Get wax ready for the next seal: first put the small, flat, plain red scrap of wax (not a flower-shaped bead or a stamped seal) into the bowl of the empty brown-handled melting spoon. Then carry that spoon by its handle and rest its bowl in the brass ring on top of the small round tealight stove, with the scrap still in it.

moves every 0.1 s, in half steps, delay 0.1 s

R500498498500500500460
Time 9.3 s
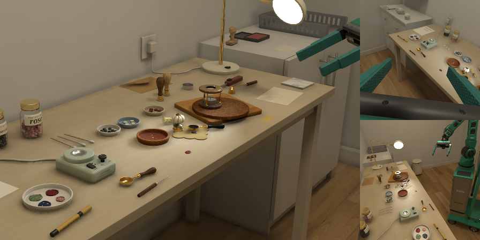C522 R579599594412544481480502598128e683500554

R494504499502500498460
R484514501503498495460
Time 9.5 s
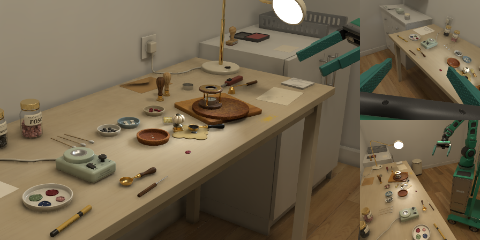C522 R579599594412544481480502598128e683500554

R469526506502496491500
R455538512504494487500
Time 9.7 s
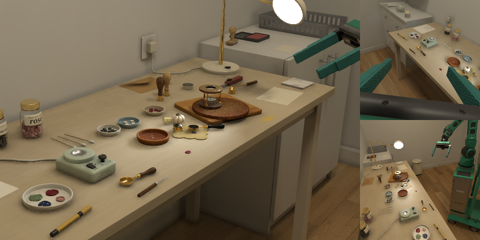C522 R577601594413546481479502598124e682500555

R444550516507492482460
R434558518509492480460
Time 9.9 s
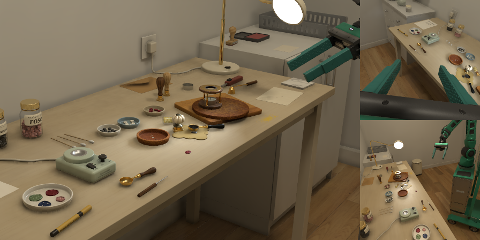C522 R571606596417551479477501597080e677500559

R430564519509492480469
R431566521508492478500
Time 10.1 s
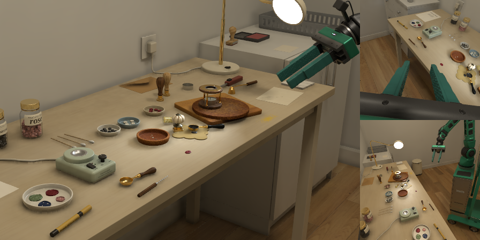C522 R564613598422558478473500596037e670501564

R431570521508492478500
R434570518509490480500
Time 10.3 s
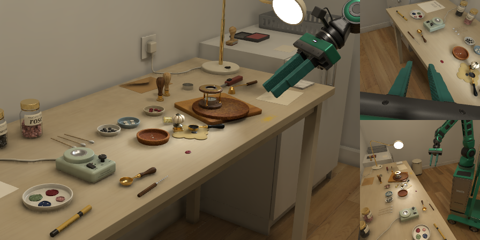C522 R556620601428565477470500595037e662503569

R436574518509490480500
R442574517508492478500
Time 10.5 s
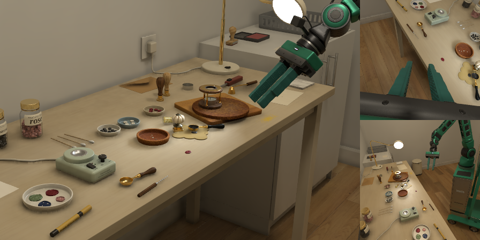C522 R549629603434571476466500594037e653506574

R446570516509494480500e406548542
R454562515509494484500
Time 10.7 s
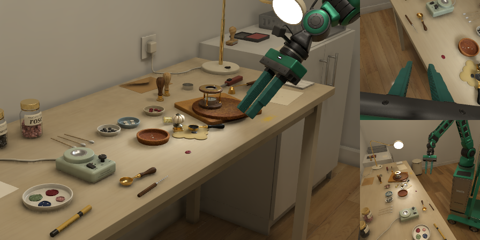C522 R542637605441577476463500593037e644510578

R463550511508494486500
R475534507504496491500
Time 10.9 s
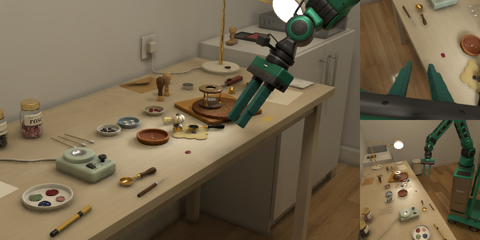C522 R538644607446581476460500592037e636514580

R486518503503498495500
R496506499
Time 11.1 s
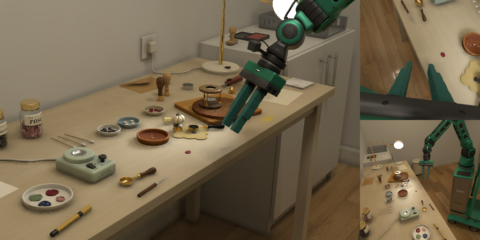C522 R535647608449583477459500591037e631517582

hold
hold
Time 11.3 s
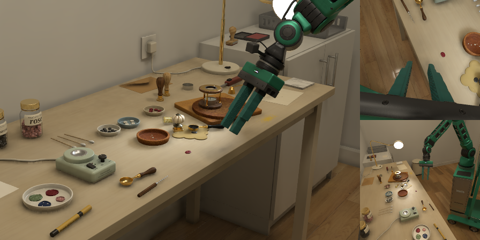C522 R535648608449583477459500591037e630517582

hold
R500498498
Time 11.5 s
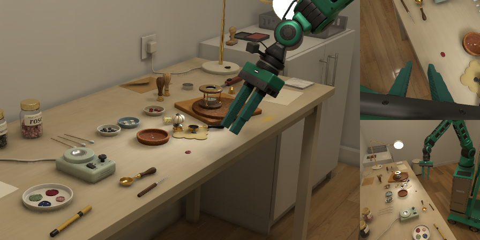C522 R535647608449583477459500591037e630517582

R500496498
R499496496
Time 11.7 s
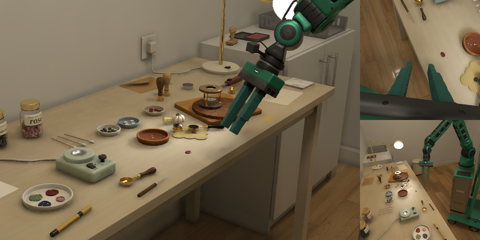C522 R535647608449583477459500591037e630517582

hold
hold
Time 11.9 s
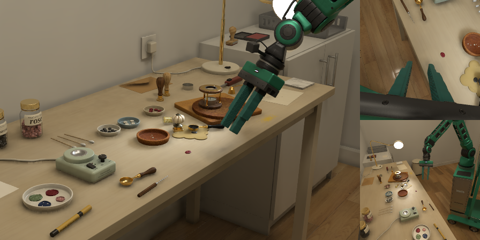C522 R535647607449583477459500591037e630517582

R500498498500500500494
R488504502500496500500
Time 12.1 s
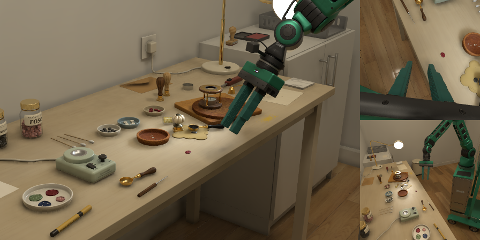C522 R535647607449583477459500591037e630517582

R473510507500488500500
R455520512500480500500
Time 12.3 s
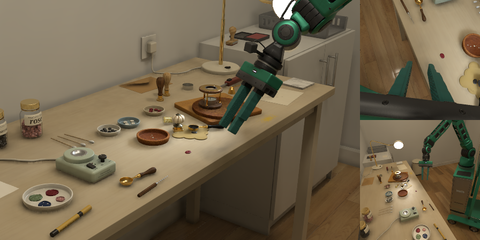C522 R533648608450583476457500590037e629518582

R442526517500476500500
R429534521500470500500
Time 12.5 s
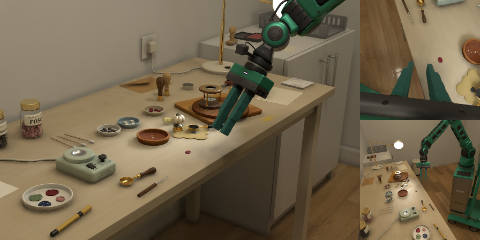C522 R527650610452583472449500586031e625522586

R423540522500466500500
R433544520500474500500e428606572
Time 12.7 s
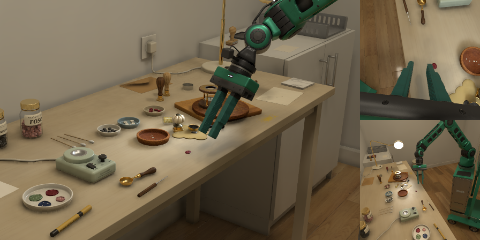C522 R519654612456583466439500579031e617529592

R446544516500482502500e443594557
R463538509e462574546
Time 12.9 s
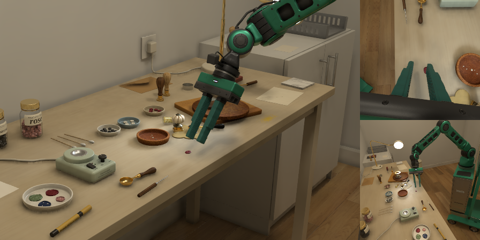C522 R512659615460583462432501573031e610539598

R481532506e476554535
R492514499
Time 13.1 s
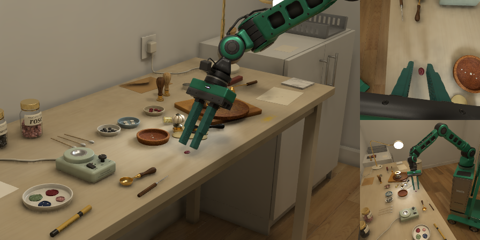C522 R509664616461583461430500571031e606546601

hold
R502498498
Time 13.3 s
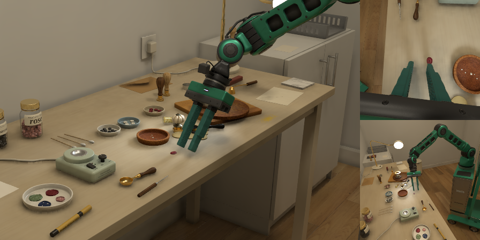C522 R508665616460583461430500572031e605547602

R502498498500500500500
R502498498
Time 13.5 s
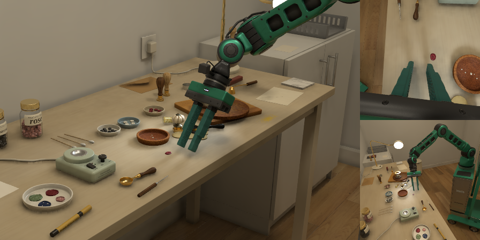C522 R508665616460583461430500572031e605547602

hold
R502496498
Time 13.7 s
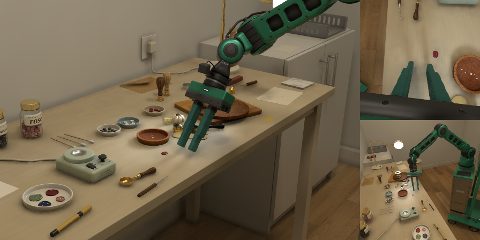C522 R508665616460583461430500572031e605547602

R500482498
R495468497
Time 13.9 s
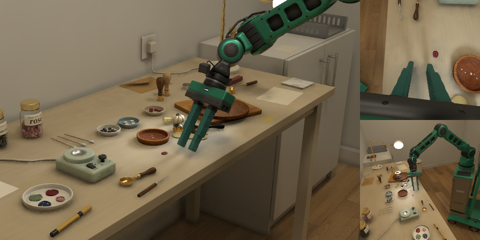C522 R508665616460583461430500572031e605547602

R470466493
R443474488498500502500
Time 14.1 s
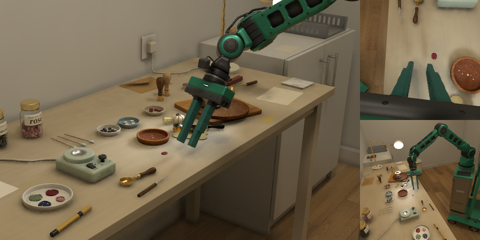C522 R507661616460583461430500572031e606546602

R432498484
R439520487500502502500
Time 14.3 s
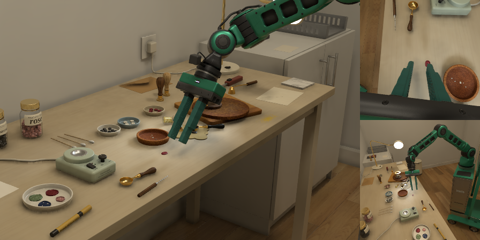C522 R500659615459582460430500572031e604548602

R457532490
R481530495
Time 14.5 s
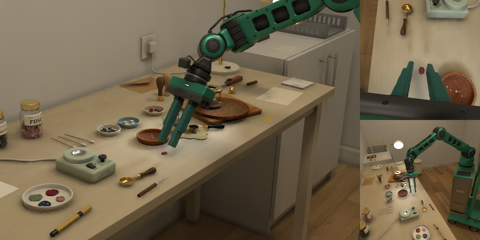C522 R493662613459582460430500572031e601553603

R495518497
R499504496
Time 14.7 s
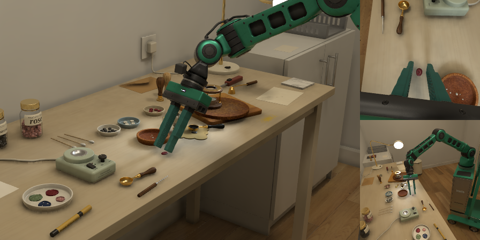C522 R492665613459582460431500572031e599556604

hold
hold
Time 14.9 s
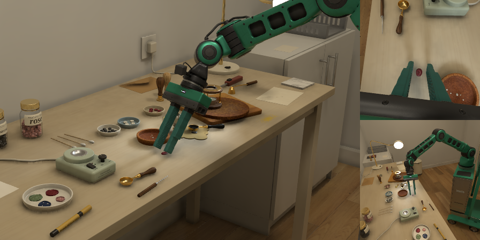C522 R492666613459582461431500572031e599557604

R502502498500500500496
R501504496
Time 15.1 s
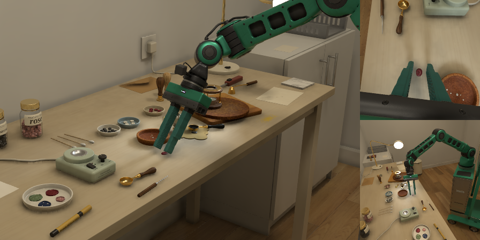C522 R492666613459582461431500572031e599557604

R501508496
R501508496e489532516
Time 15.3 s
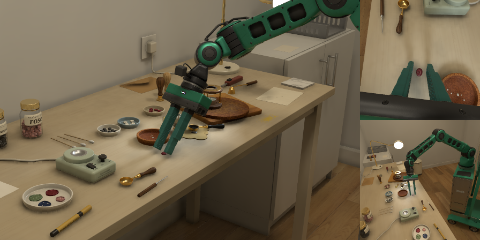C522 R492666613459582461431500572031e599557604

R500506498
R500502498
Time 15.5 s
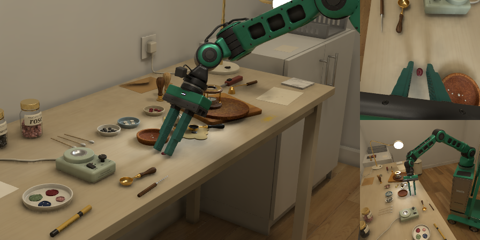C522 R492667613459582460431500572031e598557603

hold
R502502498500500500496
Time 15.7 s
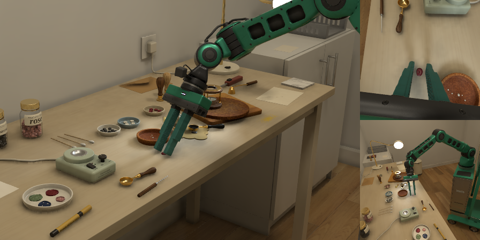C522 R492667613459582460431500572027e598558603

hold
R501502496500500498496
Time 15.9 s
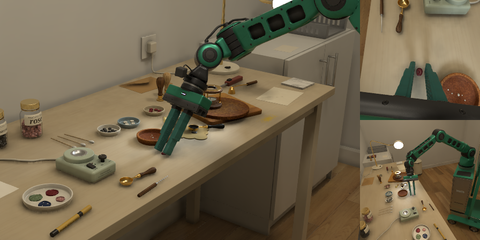C522 R492667613458582460431500572023e598558603

hold
R501502496500500500496
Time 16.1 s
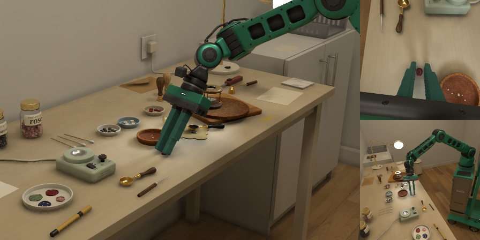C522 R492667613459582460431500572019e598558603

hold
R501502496500500500496
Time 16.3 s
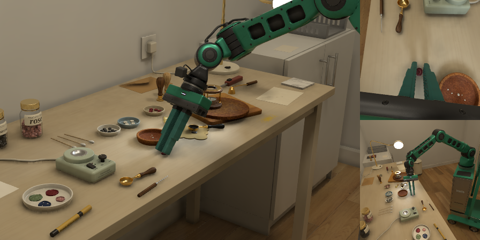C522 R492667613458582460431500572015e598558603

hold
R499502496500500498496
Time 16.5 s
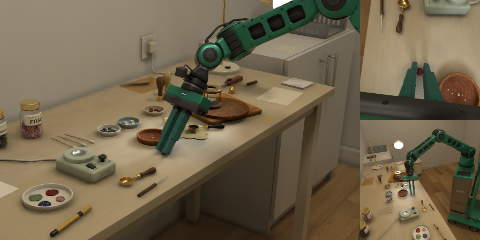C522 R492667613458582460431500572014e598557603

hold
hold
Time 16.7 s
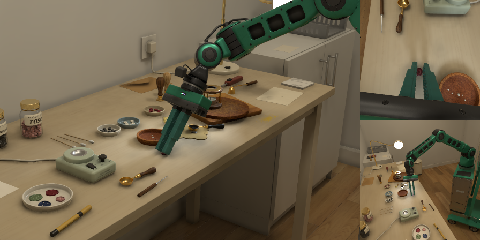C522 R492667613459582460431500572014e598558603

R499490496
R499474496
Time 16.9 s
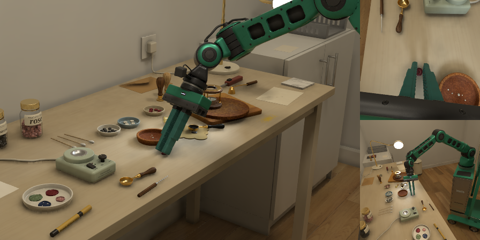C522 R492667613459582460431500572014e598558603

R496452489
R492442477500496500500
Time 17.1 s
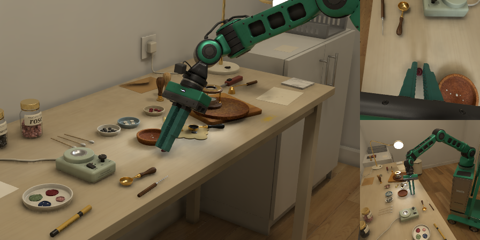C522 R492663613459582460431500572014e598557603

R482440459
R475448442500496500500
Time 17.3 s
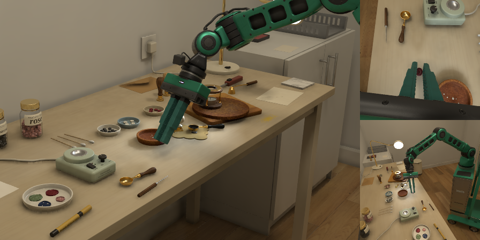C522 R490657610459582460430500571014e600554602

R472470434500496500500
R475498442500496500500
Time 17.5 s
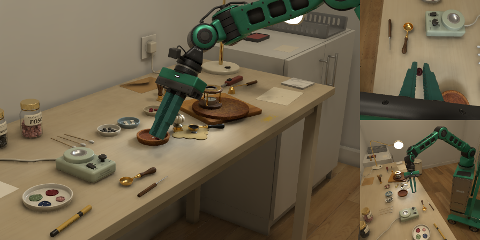C522 R487652603460582459429500570014e600552599

R482514455
R489516472500498502500e478532504
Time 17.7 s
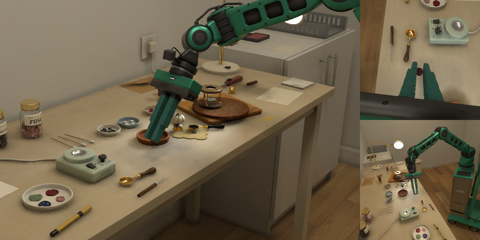C522 R485653597461582458428501569014e598552597

R496510487
R499504492
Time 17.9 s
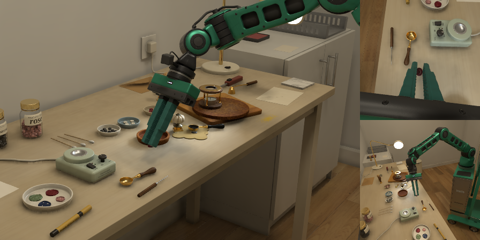C522 R484655595461582458427500569014e596553595

hold
hold
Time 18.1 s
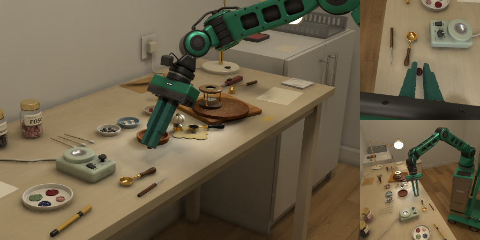C522 R484655595460582458427500569014e596553594

R495500485
R486502468
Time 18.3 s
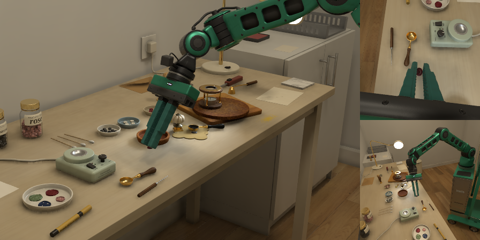C522 R483655595460582458427500569014e596553594

R476506447
R469508432
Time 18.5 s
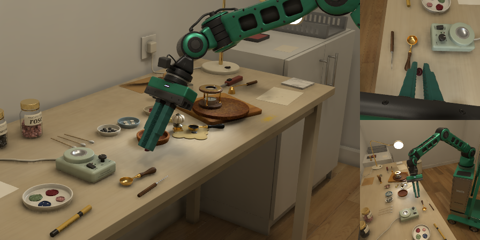C522 R481655590460582458427500569014e595554593

R463512419500502500500
R460516416
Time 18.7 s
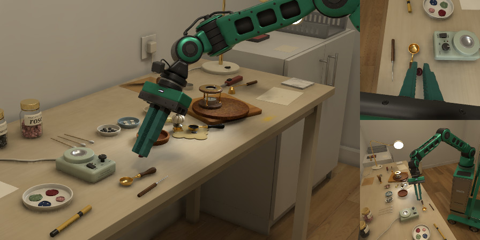C522 R478656582461582458427500569014e593554590

R466522427
R476524447
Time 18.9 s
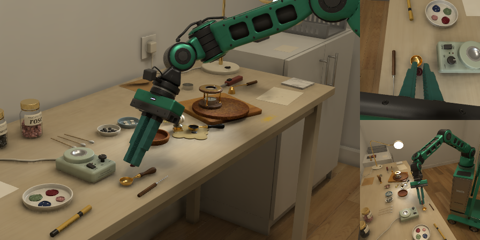C522 R473659573461582458428501569014e590556586

R486526466
R492522481
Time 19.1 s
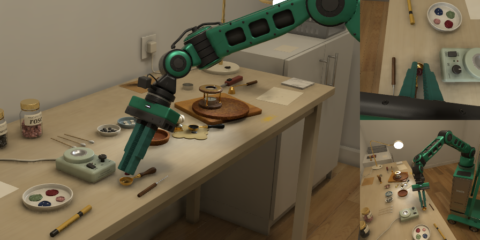C522 R471662569461582458428501569014e588558583

R499510492
hold
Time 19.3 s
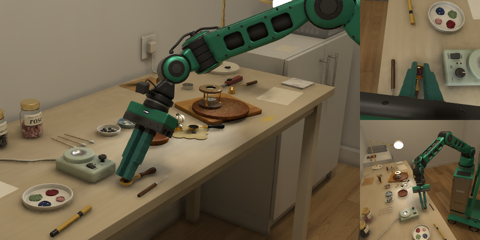C522 R470664567460582458428500569014e586559582

hold
hold
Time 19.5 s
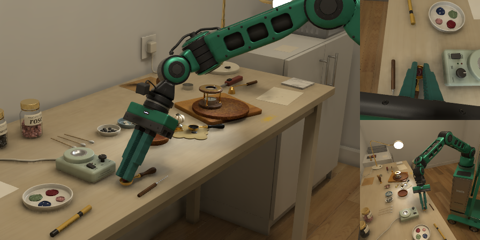C522 R470664567460582458428500569014e586559582

R500500498502500500522
hold
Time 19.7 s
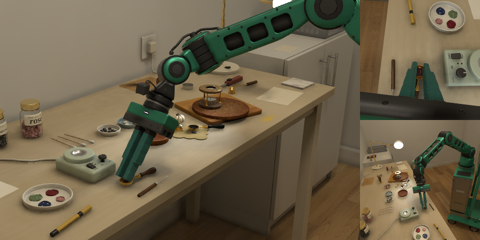C522 R470664567460582458428500569014e586559582

hold
hold
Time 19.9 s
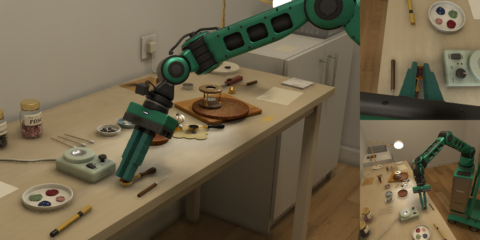C522 R470664567460582459428500569014e586559581

R502498498
hold
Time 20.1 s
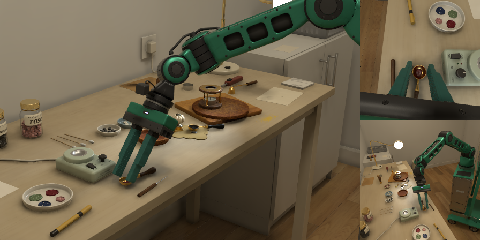C522 R470664567460582459428500569036e586559581

R505496503e497516515
R512492510e501510518
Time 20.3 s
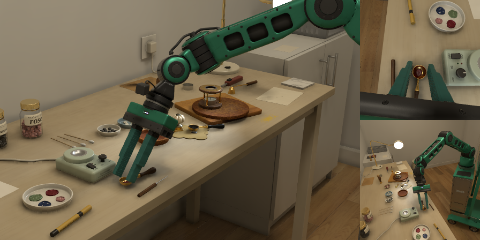C522 R470664567460582459428500569036e586559581

R524490520e507502525
R532492531
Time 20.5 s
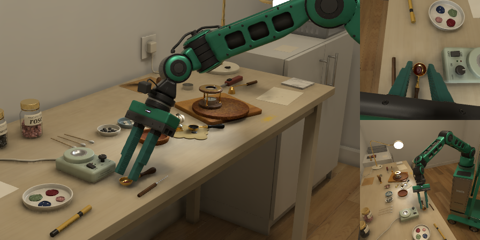C522 R472663569460582459428500569036e587558581

R537502534
R535512534
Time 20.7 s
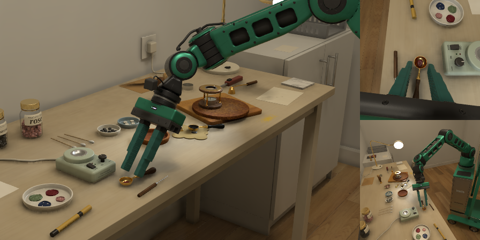C522 R476663573460582459428500569036e589556582

R527516528
R519516517
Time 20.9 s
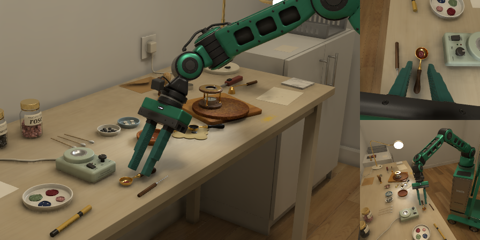C522 R479664577460582459428500569036e590554584

R512512508
hold
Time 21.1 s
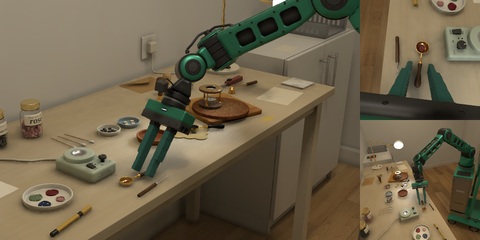C522 R481666579460582459428500569036e591554585

hold
hold
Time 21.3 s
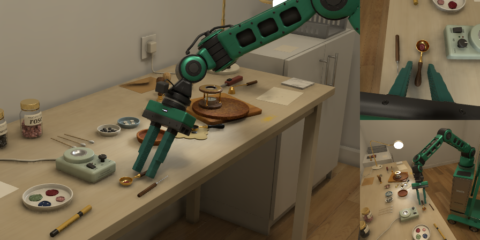C522 R481667579460582459428500569036e591555586

R501498496500500500464
hold
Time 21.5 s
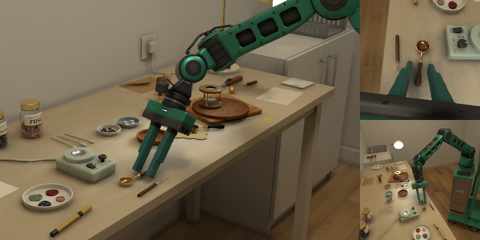C522 R481667579460582459428500569036e591555586

hold
hold
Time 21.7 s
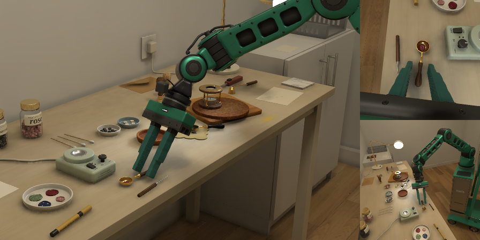C522 R481666579460582459428500569036e591554586

hold
hold
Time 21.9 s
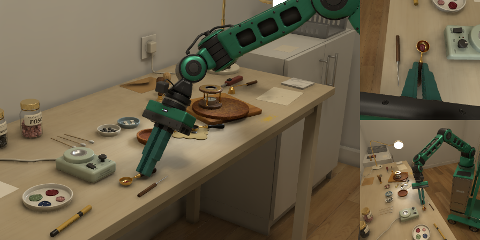C522 R481666579460582459428500569009e591554586

hold
hold
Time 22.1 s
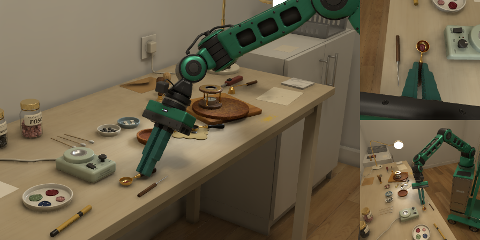C522 R481666579460582459428500569009e591554586

R500490498
R500474498
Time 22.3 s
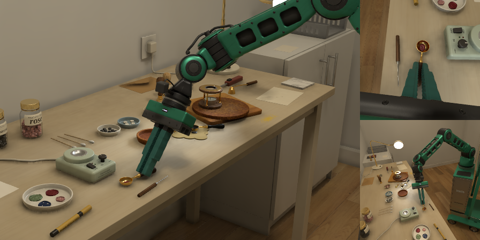C522 R481666579460582459428500569009e591554586

R503452504500502500500
R508434511500506498500
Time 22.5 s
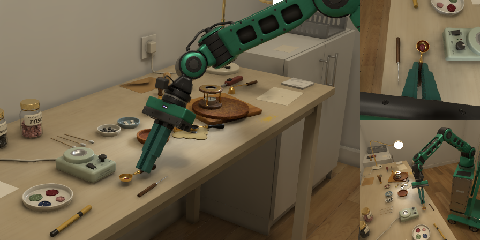C522 R481663579460582459428500569009e592553586

R515420526500512498500e528468511
R524416542502520498500
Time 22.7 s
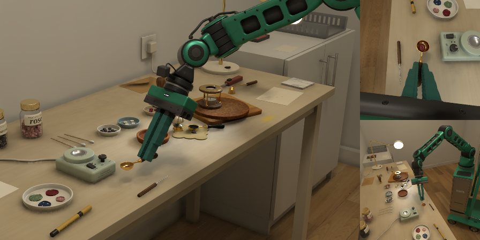C522 R482655581459582460430501572009e594549586

R536420561502526498500
R543434578500530498500
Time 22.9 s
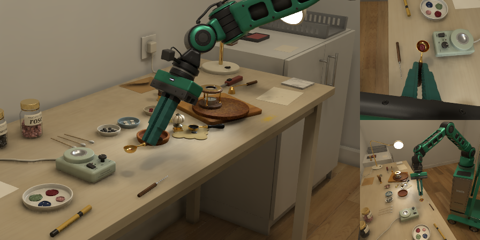C522 R485646586456582464437500577009e599543584

R546452587500530498500
R550468593502528498500
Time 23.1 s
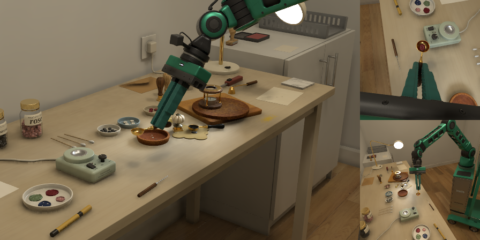C522 R490640596453582469446501584009e606536585

R552478594502528498500
R554484596502528500500e529488527
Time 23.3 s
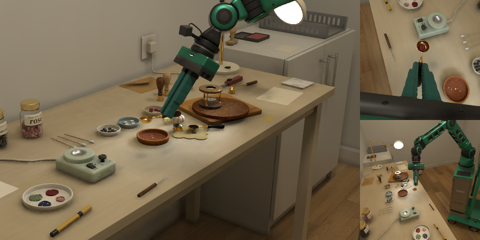C522 R495637606451583474455501589009e611532586

R554488596502530500500e525492526
R554494594502528498500e520498531
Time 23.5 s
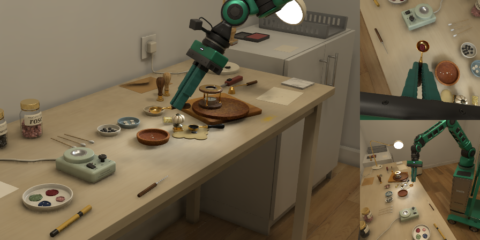C522 R501635617448583480465501594009e616529588

R555494600502528498500e519502535
R555498598500528498500e515506536
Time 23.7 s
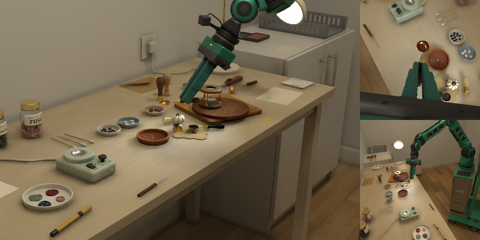C522 R507635628447583486476501597009e619526589

R554498596500530498500
R554498596502530498500
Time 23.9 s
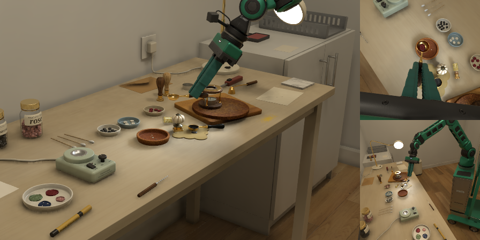C522 R513635639446584491486501599009e622525590

R554498596502528498500
R556500597502528498500
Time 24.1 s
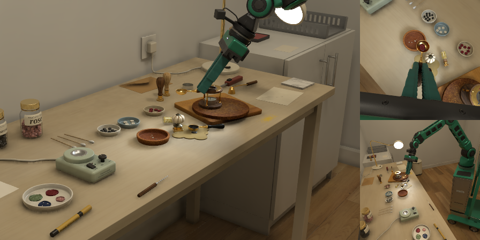C522 R519635650446584498498501600009e625524592

R551500590502528498500
R547498581502526498500
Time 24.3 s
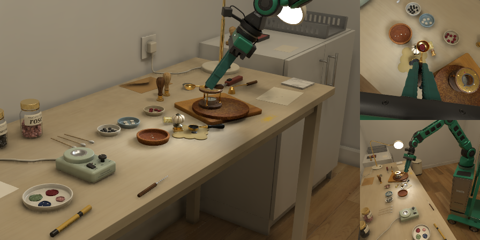C522 R525635661447585503508501600009e627524595

R539498568502520500500
R527498548502514500500
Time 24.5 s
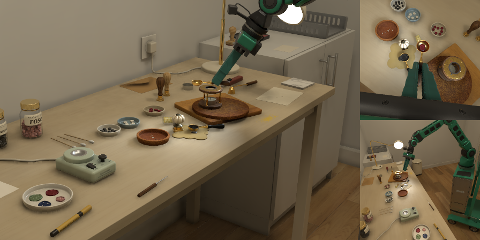C522 R530635669448585509517501598009e629524597

R515498528502510500500e486522525
hold
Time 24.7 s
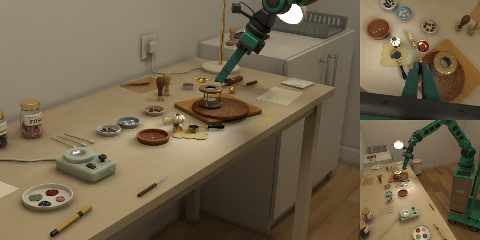C522 R533635674448585511522500598009e630524598

R502498500
hold
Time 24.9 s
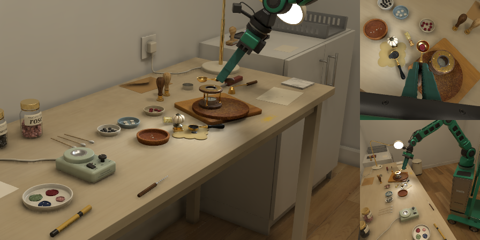C522 R533635675448585512523500597009e629525598

hold
R506500511
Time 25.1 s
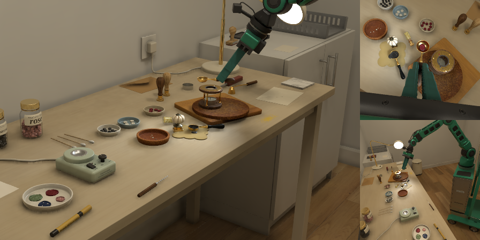C522 R533635675448585512523500597009e629524597

R515502526
R525506546
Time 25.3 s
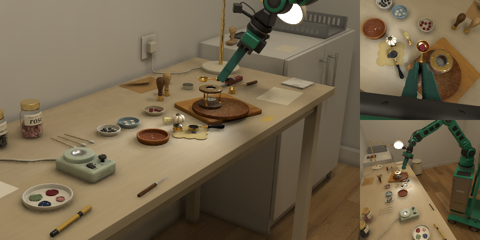C522 R534635677449585512523500597009e629525598

R531508557
R530522555
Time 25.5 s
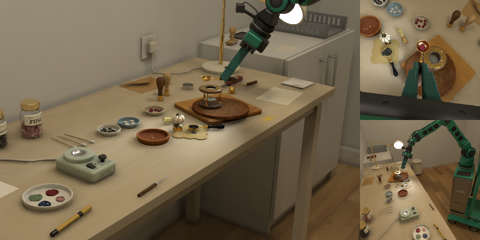C522 R537636683449585512523500597009e630526601

R522534541
R512534522
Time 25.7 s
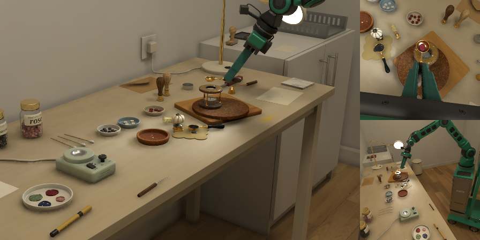C522 R540639689449585512523500597009e630529606

R505530505
R502524498
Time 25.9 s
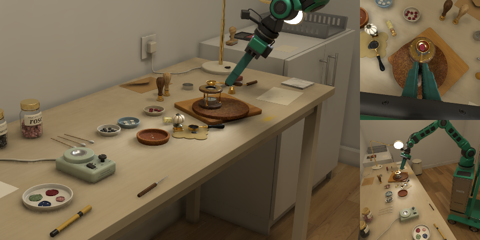C522 R541643691448585512523500597009e630531609

R499518496
R500506498
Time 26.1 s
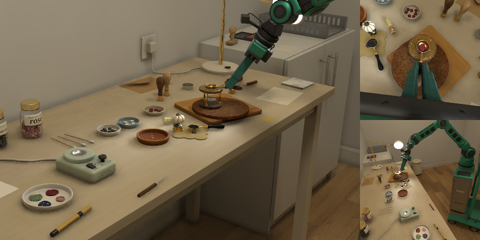C522 R541646691448585512523500597009e629532610

hold
hold
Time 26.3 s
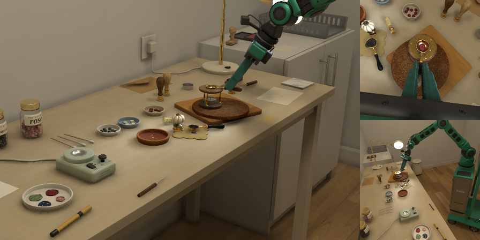C522 R541647691448585512523500597009e629532610

R502498498500500500532
hold
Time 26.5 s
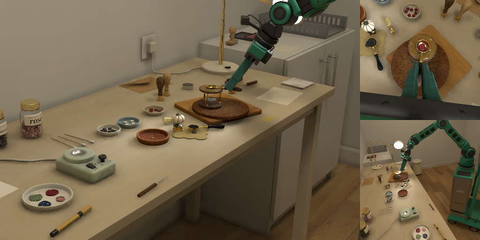C522 R541647691448585512523500597009e629533610

hold
hold
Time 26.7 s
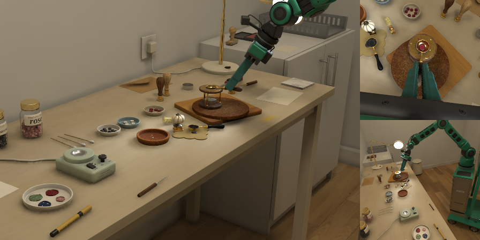C522 R541647691448585512523500597014e629533610

hold
hold
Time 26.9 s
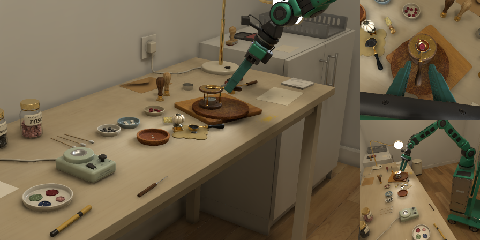C522 R541647691448585512523500597041e629533610

R499494496
R501482496
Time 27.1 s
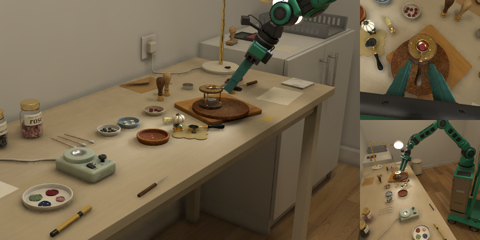C522 R541647691448585512523500597041e629533610

R506468497e496512513
R513448496
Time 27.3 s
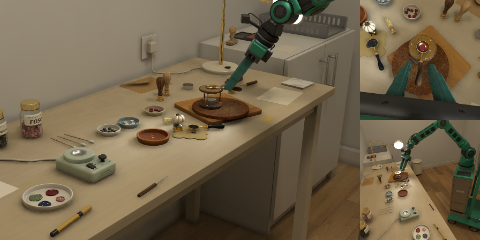C522 R541644691448585512523500597041e629532610

R517434491
R525426491
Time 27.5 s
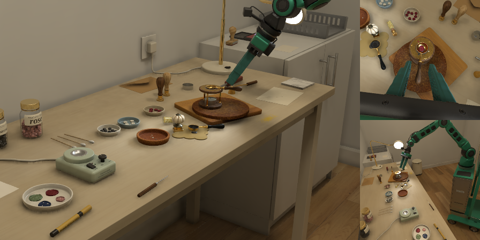C522 R543638690448585512523500597041e631530608

R527432491
R523444494
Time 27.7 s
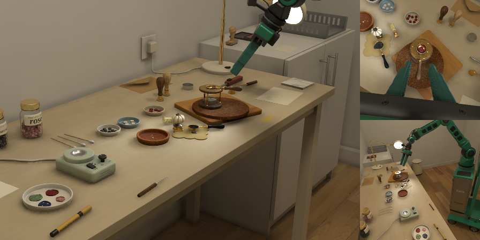C522 R546630690448585512523500597041e634526605

R515464493
R509480494
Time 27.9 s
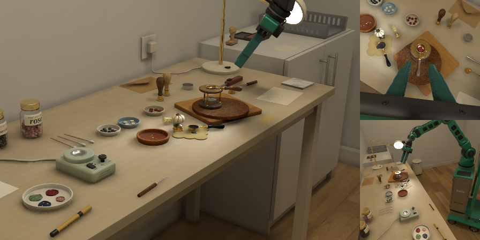C522 R548625689448585512523500597041e638523603

hold
hold
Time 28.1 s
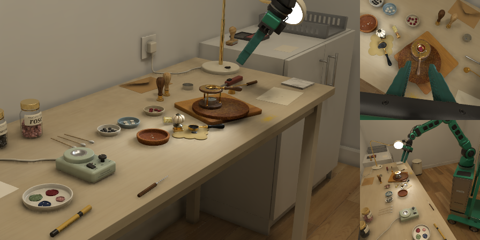C522 R549624689448585512523500597041e639522602

hold
hold
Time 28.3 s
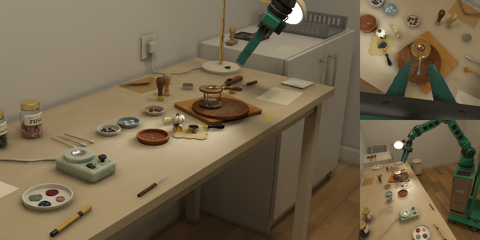C522 R549624689448585512523500597041e639522602

hold
hold
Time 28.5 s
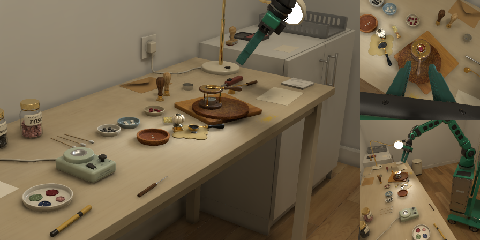C522 R549624689448585512523500597041e639522602

hold
hold
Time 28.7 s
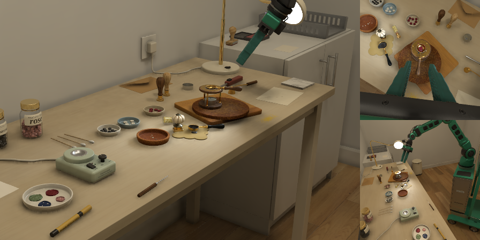C522 R549624689448585512523500597041e639522602

hold
hold
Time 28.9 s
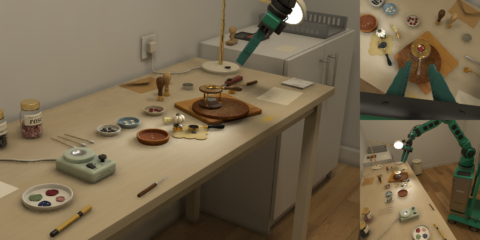C522 R549624689448585512523500597041e639522602

hold
hold
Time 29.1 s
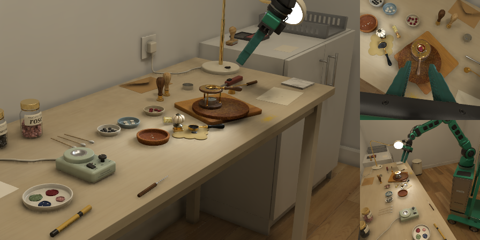C522 R549624689448585512523500597041e639522602

hold
hold
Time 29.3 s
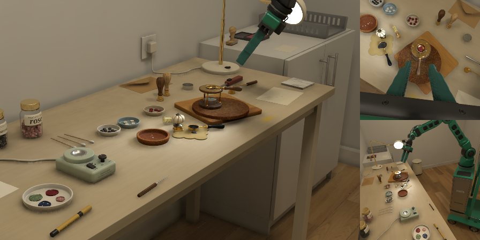C522 R549624689448585512523500597041e639522602

hold
hold
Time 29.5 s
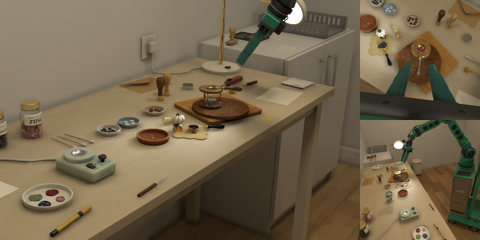C522 R549624689448585512523500597041e639522602

done
